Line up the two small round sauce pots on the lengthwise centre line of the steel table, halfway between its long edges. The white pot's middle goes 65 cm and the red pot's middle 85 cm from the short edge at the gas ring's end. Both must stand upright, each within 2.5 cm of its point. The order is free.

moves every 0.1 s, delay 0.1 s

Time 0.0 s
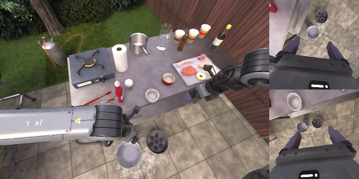C561 R577630307488598516596507528094e645546256 L497643267515599508565496424094e417551252

hold
B500500504
B501500515
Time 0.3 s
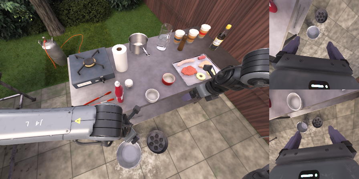C561 R577630307488598516596507529094e645546256 L497643267515599508565496424094e417551252

B503499529
B504499542
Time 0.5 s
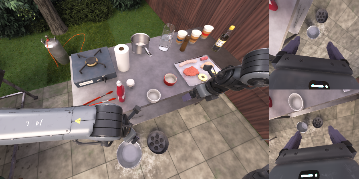C561 R576630308488598516595507530094e645545256 L496643267515599508566496425094e417551252

B504499554
B505499563
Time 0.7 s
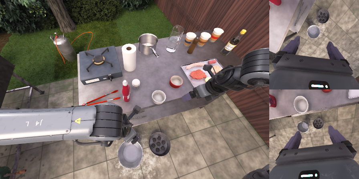C561 R572629311488598516595507530094e641545257 L492642270515599508566496425094e414550256

B506499568
B506499570
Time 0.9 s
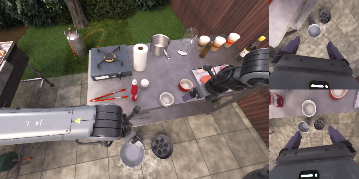C561 R572627314488598516595507531094e642543261 L492641272515599508567496426094e415549258

B506499570
B505499567
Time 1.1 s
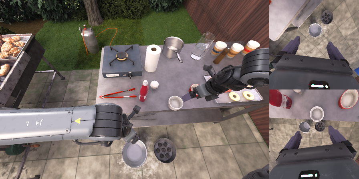C560 R574628313488598516596507529094e642544262 L494641273515599508565496424094e415549258

B505499560
B504499550
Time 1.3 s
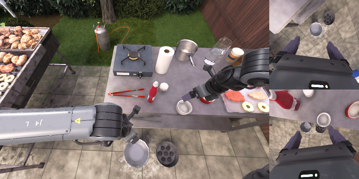C560 R574627316488598516595507531094e645543263 L495641275515599508567496426094e417549260

B503499539
B502500526
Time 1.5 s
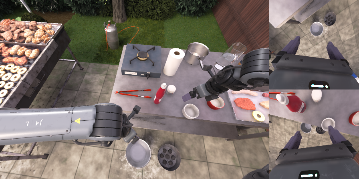C560 R570631318488598516595507530094e640547265 L490644277515599508566496425094e412552262

B501500512
hold
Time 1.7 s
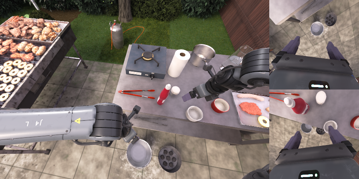C561 R576632313488598516596507529094e644548262 L496646273515599508565496424094e417554258

hold
hold
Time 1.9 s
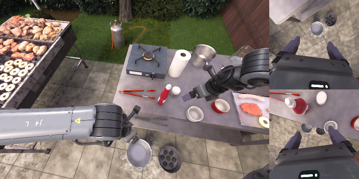C561 R577632313488598516596507528094e644548262 L496646273515599508565496424094e417554258

hold
hold
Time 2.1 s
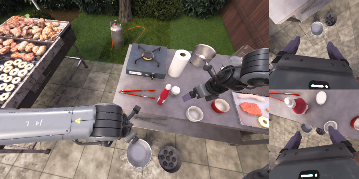C561 R576632313488598516596507528094e644548262 L496646273515599508565496424094e417554258

hold
R504503504501501500460
R510506510501502500460
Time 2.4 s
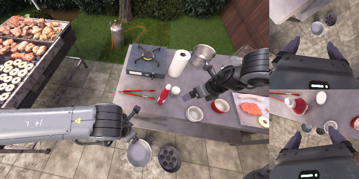C561 R576632313488598516596507528094e644548262 L496646273515599508565496424094e417554258

R519511518503505499460
R528516523505507499500
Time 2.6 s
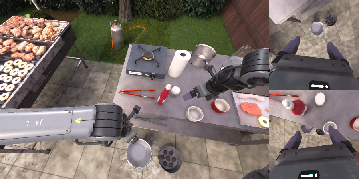C561 R578634315489598517596506527094e645550261 L496646273515599508565496424094e417554258

R535520523506510499500
R541523520507512498460
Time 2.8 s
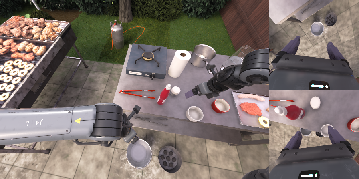C561 R584637320490597521597505522083e646551260 L496646273515599508565496424094e417554258

R543524514509514498469
R543524509510515498500
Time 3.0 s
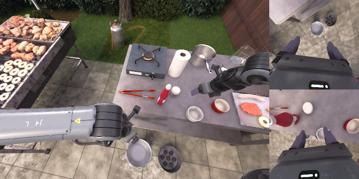C561 R591641324493596525599504516061e646550257 L496646273515599508565496424094e417554258

R543524504509515498500
R543524501509515498500
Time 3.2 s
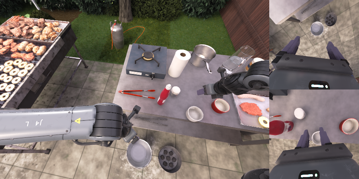C561 R600647326497595532600501505037e647547254 L496646273515599508565496424094e417554258

R542524497509515498500
R542524494509515498500
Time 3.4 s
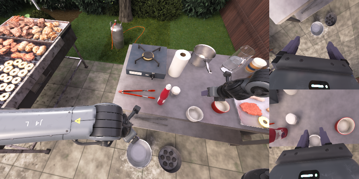C561 R610652327503592538600500493037e647545252 L496646273515599508565496424094e417554258

R543524493509514498500
R544524492508513498500
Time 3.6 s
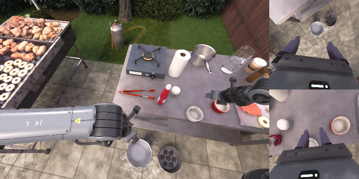C561 R619658326509589544598499482037e647544251 L496646273515599508565496424094e417554258

R541523492506511498500
R535521494505509499500
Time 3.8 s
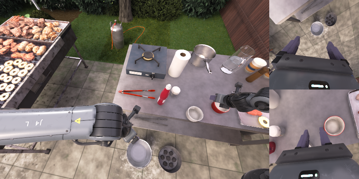C561 R632664324517585549595499469037e647545250 L496646273515599508565496424094e417554258

R526516496504506499500
R515509498
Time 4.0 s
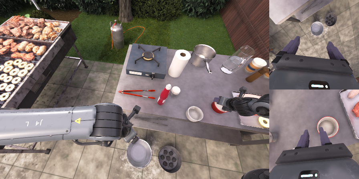C561 R640669323521583551593500462037e648547251 L496646273515599508565496424094e417554258

R507504499
hold
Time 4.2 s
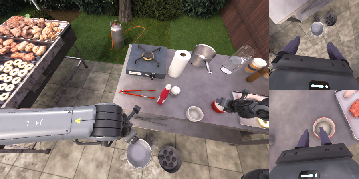C561 R644671322522582552592500460037e648548251 L496646273515599508565496424094e417554258

hold
hold
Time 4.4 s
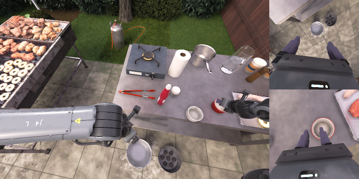C561 R644672322522582552592500460037e648548251 L496646273515599508565496424094e417554258

R496506502500501500500
R494514505
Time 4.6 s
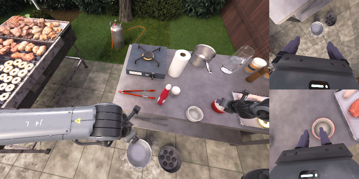C561 R644672322523582552592500460037e648548251 L496646273515599508565496424094e417554258

R496525509
R501533512
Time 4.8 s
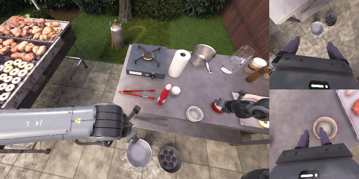C561 R643676324523582552591500460037e648551253 L496646273515599508565496424094e417554258

R503533511
R503527509500500499463
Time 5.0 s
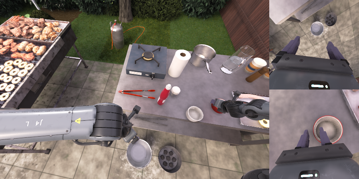C561 R643684327523582552592500460037e649559256 L496646273515599508565496424094e417554258

R503517505
R502508503
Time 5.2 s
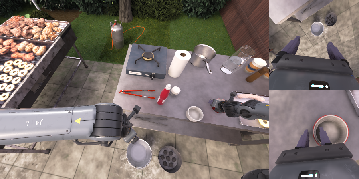C561 R644689328523582552592499460037e649565258 L496646273515599508565496424094e417554258

R501503501
R499503499500500501500
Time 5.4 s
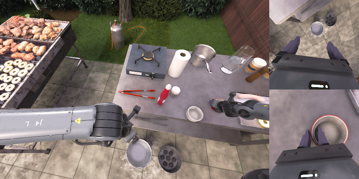C561 R644690329524582552591499460021e649567258 L496646273515599508565496424094e417554258

R498503498
hold
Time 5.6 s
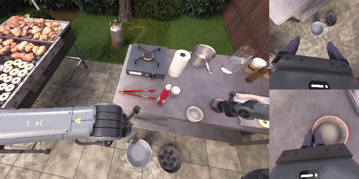C561 R644690329524582552591499460013e649567258 L496646273515599508565496424094e417554258

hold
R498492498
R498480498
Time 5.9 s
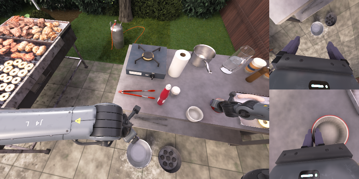C561 R644690329524582552591500459013e649567258 L496646273515599508565496424094e417554258

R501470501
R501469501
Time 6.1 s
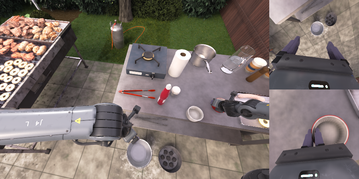C561 R644686329523582552591500459012e649563257 L496646273515599508565496424094e417554258

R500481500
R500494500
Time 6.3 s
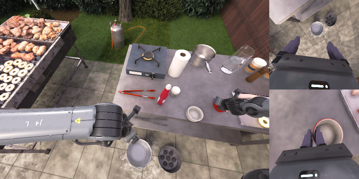C561 R644679329523582552591500460018e649557255 L496646273515599508565496424094e417554258

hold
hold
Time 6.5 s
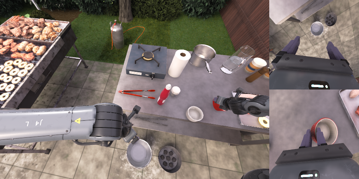C561 R644678329523582552591500460021e649556255 L496646273515599508565496424094e417554258

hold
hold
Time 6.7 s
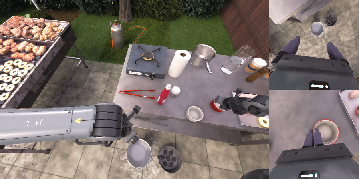C561 R644677329523582552591500460009e649556255 L496646273515599508565496424094e417554258

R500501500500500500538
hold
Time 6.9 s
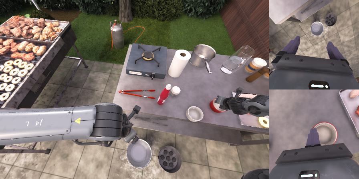C561 R644678329523582552591500460000e649556255 L496646273515599508565496424094e417554258

hold
hold
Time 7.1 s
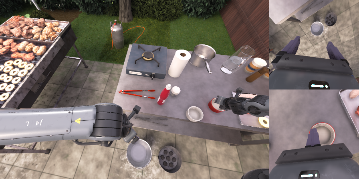C561 R644678329523582552591500460000e649556255 L496646273515599508565496424094e417554258

hold
hold
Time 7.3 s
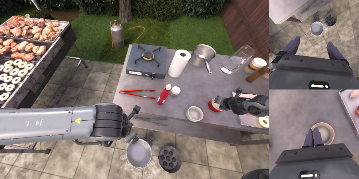C561 R644678329523582552591500460009e649556255 L496646273515599508565496424094e417554258

hold
hold
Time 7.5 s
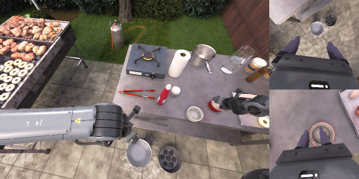C561 R644678329523582552591500460038e649556255 L496646273515599508565496424094e417554258

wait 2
R491499497
R483500494
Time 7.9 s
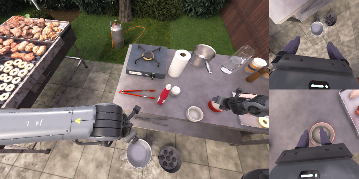C561 R644678329523582552591500460038e649556255 L496646273515599508565496424094e417554258

R485510497
R491521503
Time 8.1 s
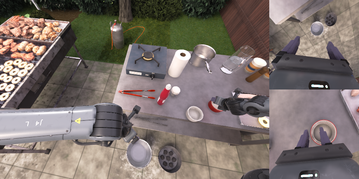C561 R640678327523582552592500460038e649556255 L496646273515599508565496424094e417554258

R498526507
R502526508500500500462
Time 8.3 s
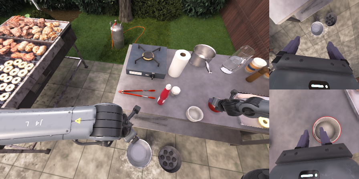C561 R639681328523582552591500460038e649561257 L496646273515599508565496424094e417554258

R502518506
R501509503
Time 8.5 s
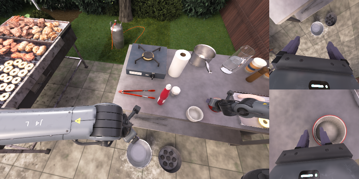C561 R638687329523582552591500460038e649567258 L496646273515599508565496424094e417554258

R501503502
hold
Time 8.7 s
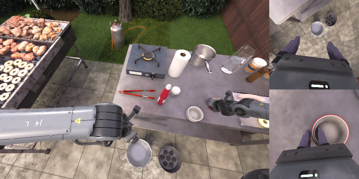C561 R639690331523582552591500460021e649569259 L496646273515599508565496424094e417554258

hold
R499492498
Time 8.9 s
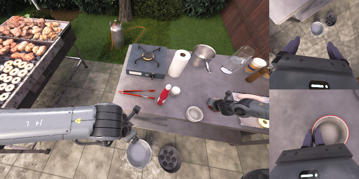C561 R639690331523582552591500459013e649569259 L496646273515599508565496424094e417554258

R499480498
R501470501
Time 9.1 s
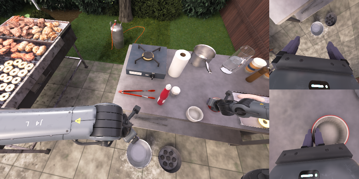C561 R639689330523582552591500460013e649568259 L496646273515599508565496424094e417554258

R502469500
R500481500
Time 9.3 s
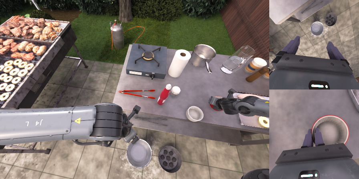C561 R639682331523582552591500459013e649562257 L496646273515599508565496424094e417554258

R499494500
hold
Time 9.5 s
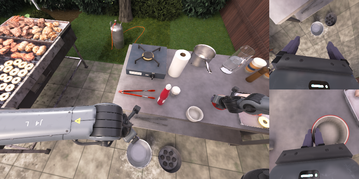C561 R639678331523582552591500460013e649558256 L496646273515599508565496424094e417554258

hold
hold
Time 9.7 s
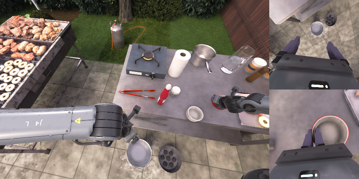C561 R639678331523582552591500460013e649558256 L496646273515599508565496424094e417554258

hold
R504499506
R509498513
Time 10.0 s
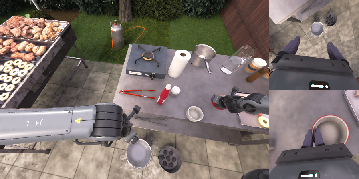C561 R639678331523582552591500460013e649558256 L496646273515599508565496424094e417554258

R516497524500500499500
R522496533
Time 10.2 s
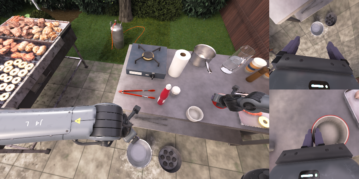C561 R641677333523582552591500460013e649559256 L496646273515599508565496424094e417554258

R526494539499500499500
R528494542499500498500
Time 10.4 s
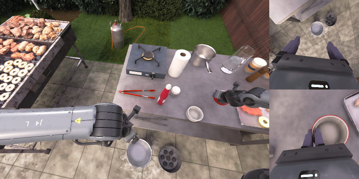C561 R645677341523582552592500460013e649562257 L496646273515599508565496424094e417554258

R529495542
R529497542500500498500
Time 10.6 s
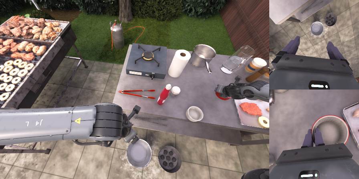C561 R652676350524583551592498460013e649567259 L496646273515599508565496424094e417554258

R530500542500500497500
R530504541
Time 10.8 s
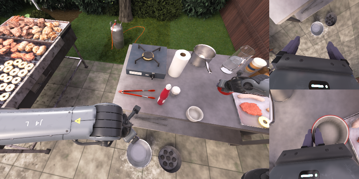C561 R658675359525582551592497460013e648574262 L496646273515599508565496424094e417554258

R529509538499500498500
R527513534
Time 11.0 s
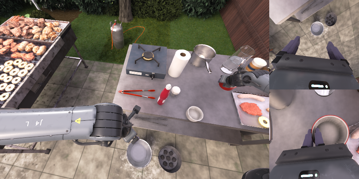C561 R665676369526582551592496460013e645583267 L496646273515599508565496424094e417554258

R518519524
R510524513500500498500
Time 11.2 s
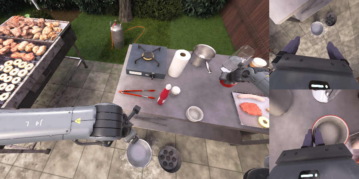C561 R670678374526583550592495460013e639593273 L496646273515599508565496424094e417554258

R505522506
R502516503
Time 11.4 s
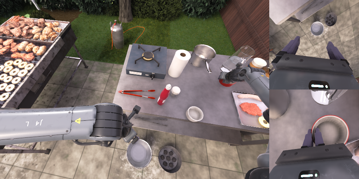C561 R673684379527583550592495460013e633598278 L496646273515599508565496424094e417554258

R501509501
R501505500
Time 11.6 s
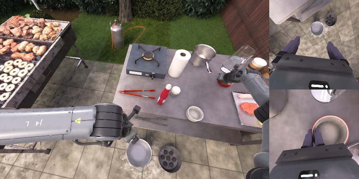C561 R674688380527582550592494460013e630601281 L496646273515599508565496424094e417554258

hold
R500500501
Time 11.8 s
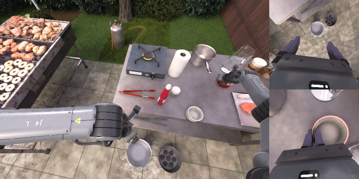C561 R674690380527582550591494460013e629602281 L496646273515599508565496424094e417554258

hold
hold
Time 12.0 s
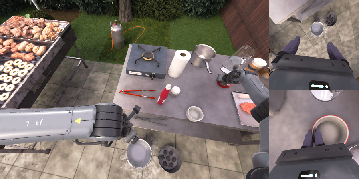C561 R674690380527582550591494460013e629602281 L496646273515599508565496424094e417554258

R500499500500500500525
hold
hold
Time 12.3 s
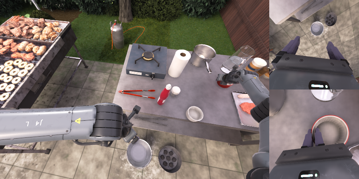C561 R674690380527582550592494460013e629602281 L496646273515599508565496424094e417554258

hold
hold
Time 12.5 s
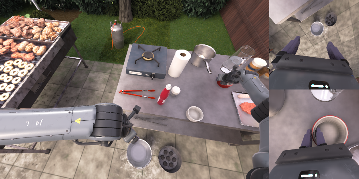C561 R674690380527582550592494460027e629602281 L496646273515599508565496424094e417554258

hold
hold
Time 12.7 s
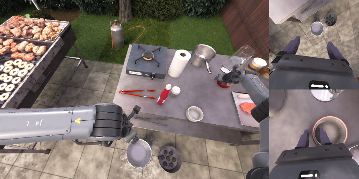C561 R674690380527582550592494460038e629602281 L496646273515599508565496424094e417554258

hold
R500497499
R499492497
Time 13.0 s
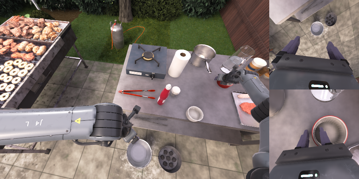C561 R674689380527582550592494460038e629602281 L496646273515599508565496424094e417554258

R497480492
R492470487
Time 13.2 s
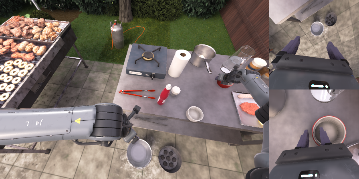C561 R673687379527582550591494460038e631601280 L496646273515599508565496424094e417554258

R484469481
R474474475
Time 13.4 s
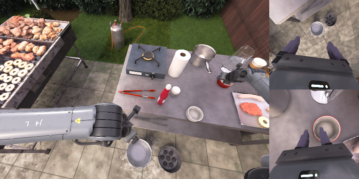C561 R671680375528582550591494460038e638595274 L496646273515599508565496424094e417554258

R465482469500500502500
R461490467
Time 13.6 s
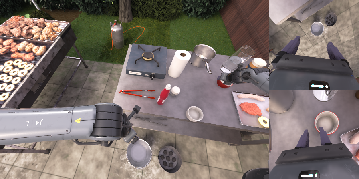C561 R665674369528582550591494460038e643586268 L496646273515599508565496424094e417554258

R459495466499500502500
R457497466
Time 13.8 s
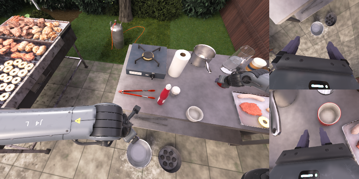C561 R656672362527582550591495460038e647577264 L496646273515599508565496424094e417554258

R458499466499500502500
R458500466499500502500
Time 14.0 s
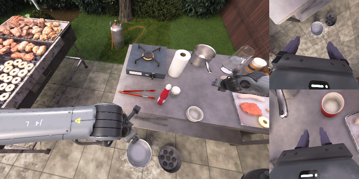C561 R646672354526583550592496460038e648571262 L496646273515599508565496424094e417554258

R458501467499500502500e502490493
R458503468499500502500
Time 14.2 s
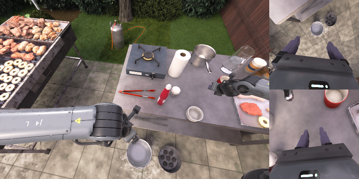C561 R637672347525583549592497460038e648567260 L496646273515599508565496424094e417554258

R458503469499500502500
R458505468499500502500
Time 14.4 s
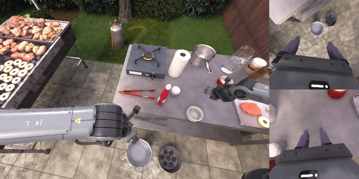C561 R628672340524584549592498460038e649566259 L496646273515599508565496424094e417554258

R457505468
R458506467499500501500
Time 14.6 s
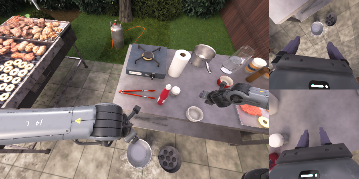C561 R618673332523584549592499460038e649566259 L496646273515599508565496424094e417554258

R460504466499500501500
R462502465499500501500
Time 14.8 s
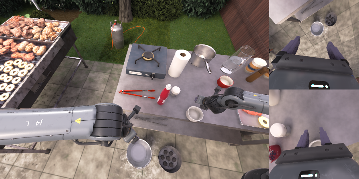C561 R609674325522585548592499460038e648568260 L496646273515599508565496424094e417554258

R466500466
R471499468
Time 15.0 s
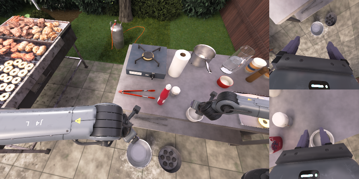C561 R601674317521585548592500460038e648572261 L496646273515599508565496424094e417554258

R480498477
R489498486
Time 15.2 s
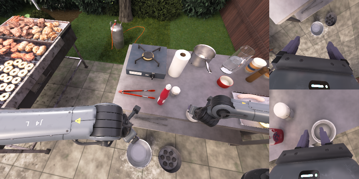C561 R596674311521585548592500460038e647577263 L496646273515599508565496424094e417554258

R496499494
hold
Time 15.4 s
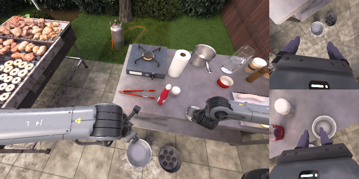C561 R593674308521585548592500460038e646580264 L496646273515599508565496424094e417554258

hold
R500507503500500501500
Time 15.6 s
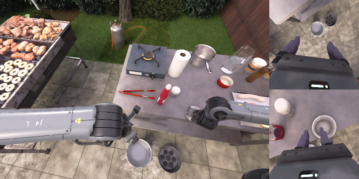C561 R593674308521585548592500460038e646581264 L496646273515599508565496424094e417554258

R500516506
R502524509499500500500
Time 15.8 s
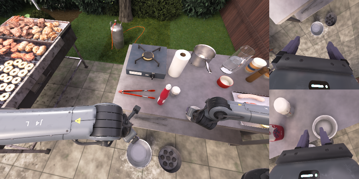C561 R593676309521585548592500460038e646581264 L496646273515599508565496424094e417554258

R502529511
R502527509
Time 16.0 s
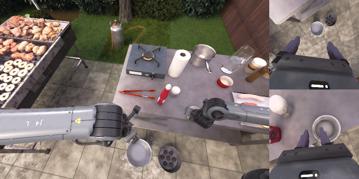C561 R593680310521586547592500460038e646583264 L496646273515599508565496424094e417554258

R503521507500499501462
R502513504
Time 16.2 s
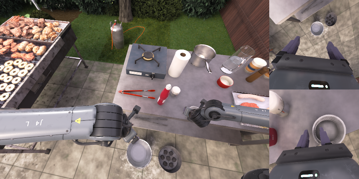C561 R594686313521586547591500460038e646586264 L496646273515599508565496424094e417554258

R501506502
R500503501
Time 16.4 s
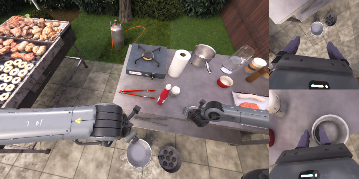C561 R594690314520586547592500460028e646586264 L496646273515599508565496424094e417554258

hold
hold
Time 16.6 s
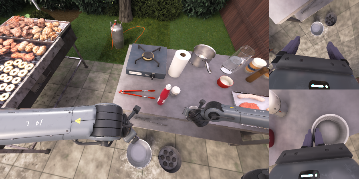C561 R594690314520586547592500460012e646586264 L496646273515599508565496424094e417554258

R499501500
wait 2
R499490500
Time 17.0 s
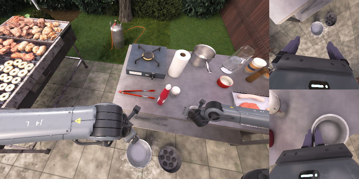C561 R594690314520586547592500461012e645586264 L496646273515599508565496424094e417554258

R499478500
R501470501
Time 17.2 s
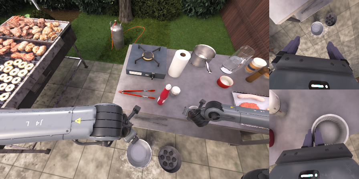C561 R594690314520586547592500461012e646585264 L496646273515599508565496424094e417554258

R501470500500501499500
R500481500
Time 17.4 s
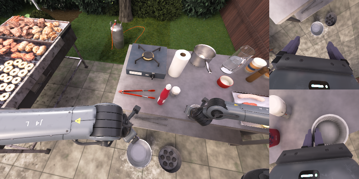C561 R594682314519586547592501461012e646582264 L496646273515599508565496424094e417554258

R500494500
hold
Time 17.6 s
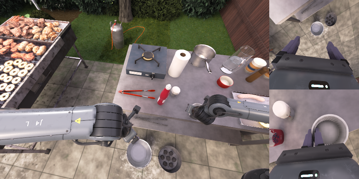C561 R594677314520586547592500460012e646581264 L496646273515599508565496424094e417554258

hold
R503500506
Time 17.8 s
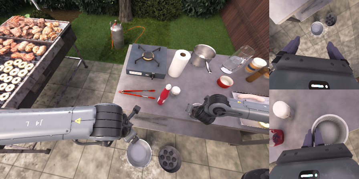C561 R594677314520586547592500460012e646581264 L496646273515599508565496424094e417554258

R506500515500501500500
R511499527500502499500
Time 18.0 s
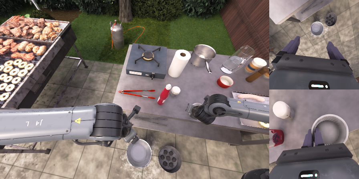C561 R594677314520586547592500460012e646581264 L496646273515599508565496424094e417554258

R515499538500504499500
R517500545499505499500
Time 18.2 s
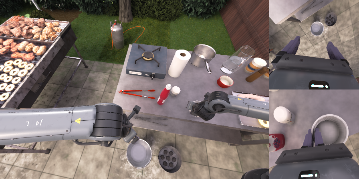C561 R597677320521586547591500458012e646581265 L496646273515599508565496424094e417554258

R518500548499506499500
R518500549500506499500
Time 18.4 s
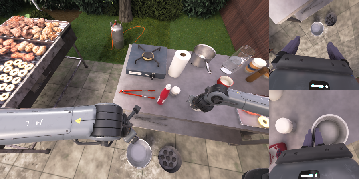C561 R600677328523586546590499456012e645584267 L496646273515599508565496424094e417554258

R518501550500506498500
R518502549499506498500
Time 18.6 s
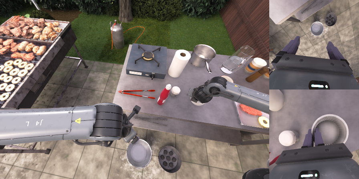C561 R605678341526586544587499451012e642589269 L496646273515599508565496424094e417554258

R518503549500505498500
R519504548500505498500e480516520
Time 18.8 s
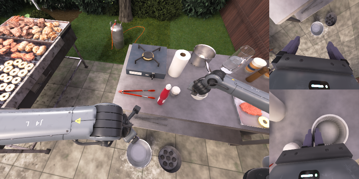C561 R609678352529586541585497447012e639594273 L496646273515599508565496424094e417554258

R520505548500504498500
R521506548500503499500
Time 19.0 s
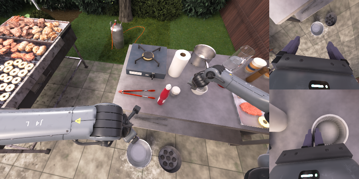C561 R613680363531586540582496443012e634598277 L496646273515599508565496424094e417554258

R521509545500503499500
R520513538500502498500
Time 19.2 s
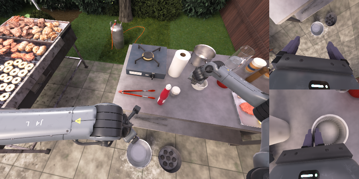C560 R615675370533586538580496441012e626595281 L493640274515599508564496423094e413548261

R518517529500501498500
R514515519
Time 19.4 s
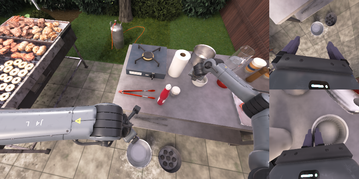C560 R620677380534586537579495439012e619598286 L493640274515599508564496423094e413548261

R510511511
R506507506
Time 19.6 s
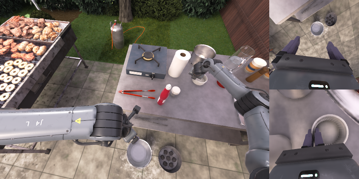C560 R623681385535586537579494438012e615599289 L493640274515599508564496423094e413548261

hold
R501501501
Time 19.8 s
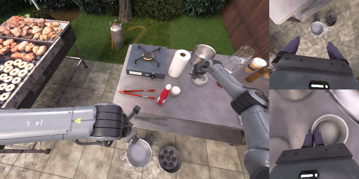C560 R625684387535586537579494439012e613600290 L493640274515599508564496423094e413548261

R501500500500501500500
hold
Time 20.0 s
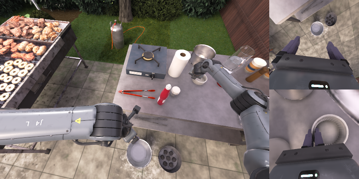C560 R625684388536586537579494439012e613600290 L493640274515599508564496423094e413548261

hold
R500500500500500500526
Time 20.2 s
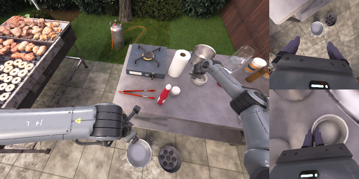C560 R625684388536586537578495438012e613600290 L493640274515599508564496423094e413548261

hold
hold
hold
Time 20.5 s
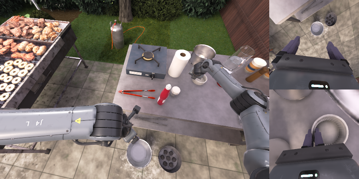C560 R625684388535586537578495438012e613600290 L493640274515599508564496423094e413548261

hold
hold
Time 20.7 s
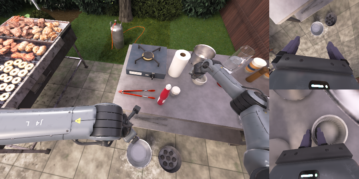C560 R625684388535586537578495438030e613600290 L493640274515599508564496423094e413548261

hold
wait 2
R499497499
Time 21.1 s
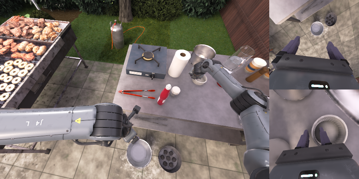C560 R625684388536586537578495438038e613600290 L493640274515599508564496423094e413548261

R497493497
R494484493
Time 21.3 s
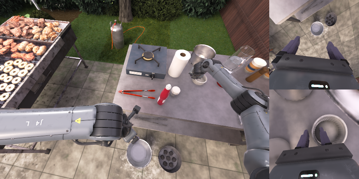C560 R625683387536586537578495438038e613600290 L493640274515599508564496423094e413548261

R490475489500500500540
R487467485500500500540
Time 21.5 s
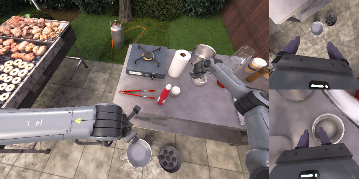C560 R623679385536586537578495438038e616599289 L493640274515599508564496423094e413548261

R484463483499500500540
R485463484499500500540
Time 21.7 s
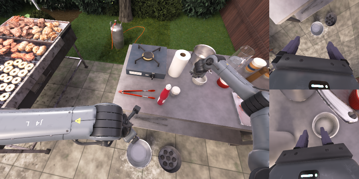C560 R620671382536586537578495438050e620596287 L493640274515599508564496423094e413548261

R486466486500500500537
R490476489
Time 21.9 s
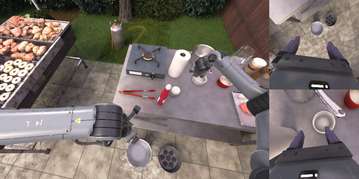C560 R617663378536586537578494438077e622594285 L493640274515599508564496423094e413548261

R494486493
R497493497
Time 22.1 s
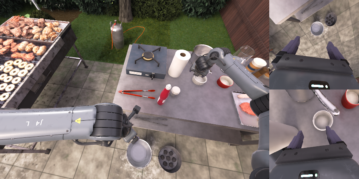C560 R615659377536586538578495438078e624592285 L493640274515599508564496423094e413548261

hold
hold
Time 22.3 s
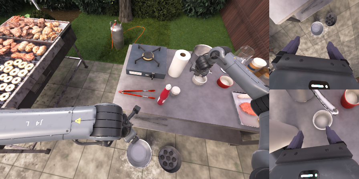C560 R614657376536586537578494438078e624592285 L493640274515599508564496423094e413548261

hold
hold
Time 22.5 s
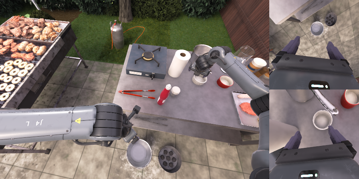C560 R614657376536586537578494438094e624592285 L493640274515599508564496423094e413548261

hold
hold
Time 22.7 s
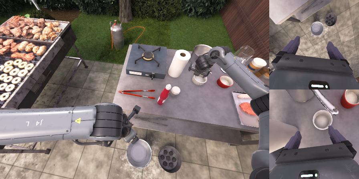C560 R614657376536586537578494438094e624592285 L493640274515599508564496423094e413548261

hold
hold
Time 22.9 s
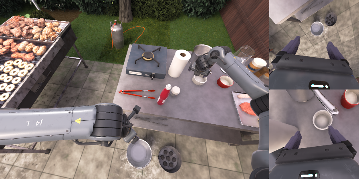C560 R614657376536586537578494438094e624592285 L493640274515599508564496423094e413548261

hold
hold
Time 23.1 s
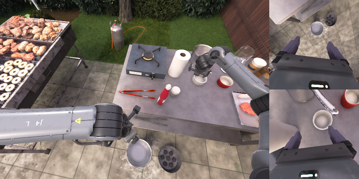C560 R614657376536586537578494438094e624592285 L493640274515599508564496423094e413548261

hold
hold
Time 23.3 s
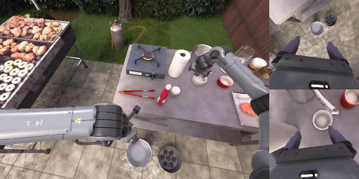C560 R614657376536586537578494438094e624592285 L493640274515599508564496423094e413548261

done
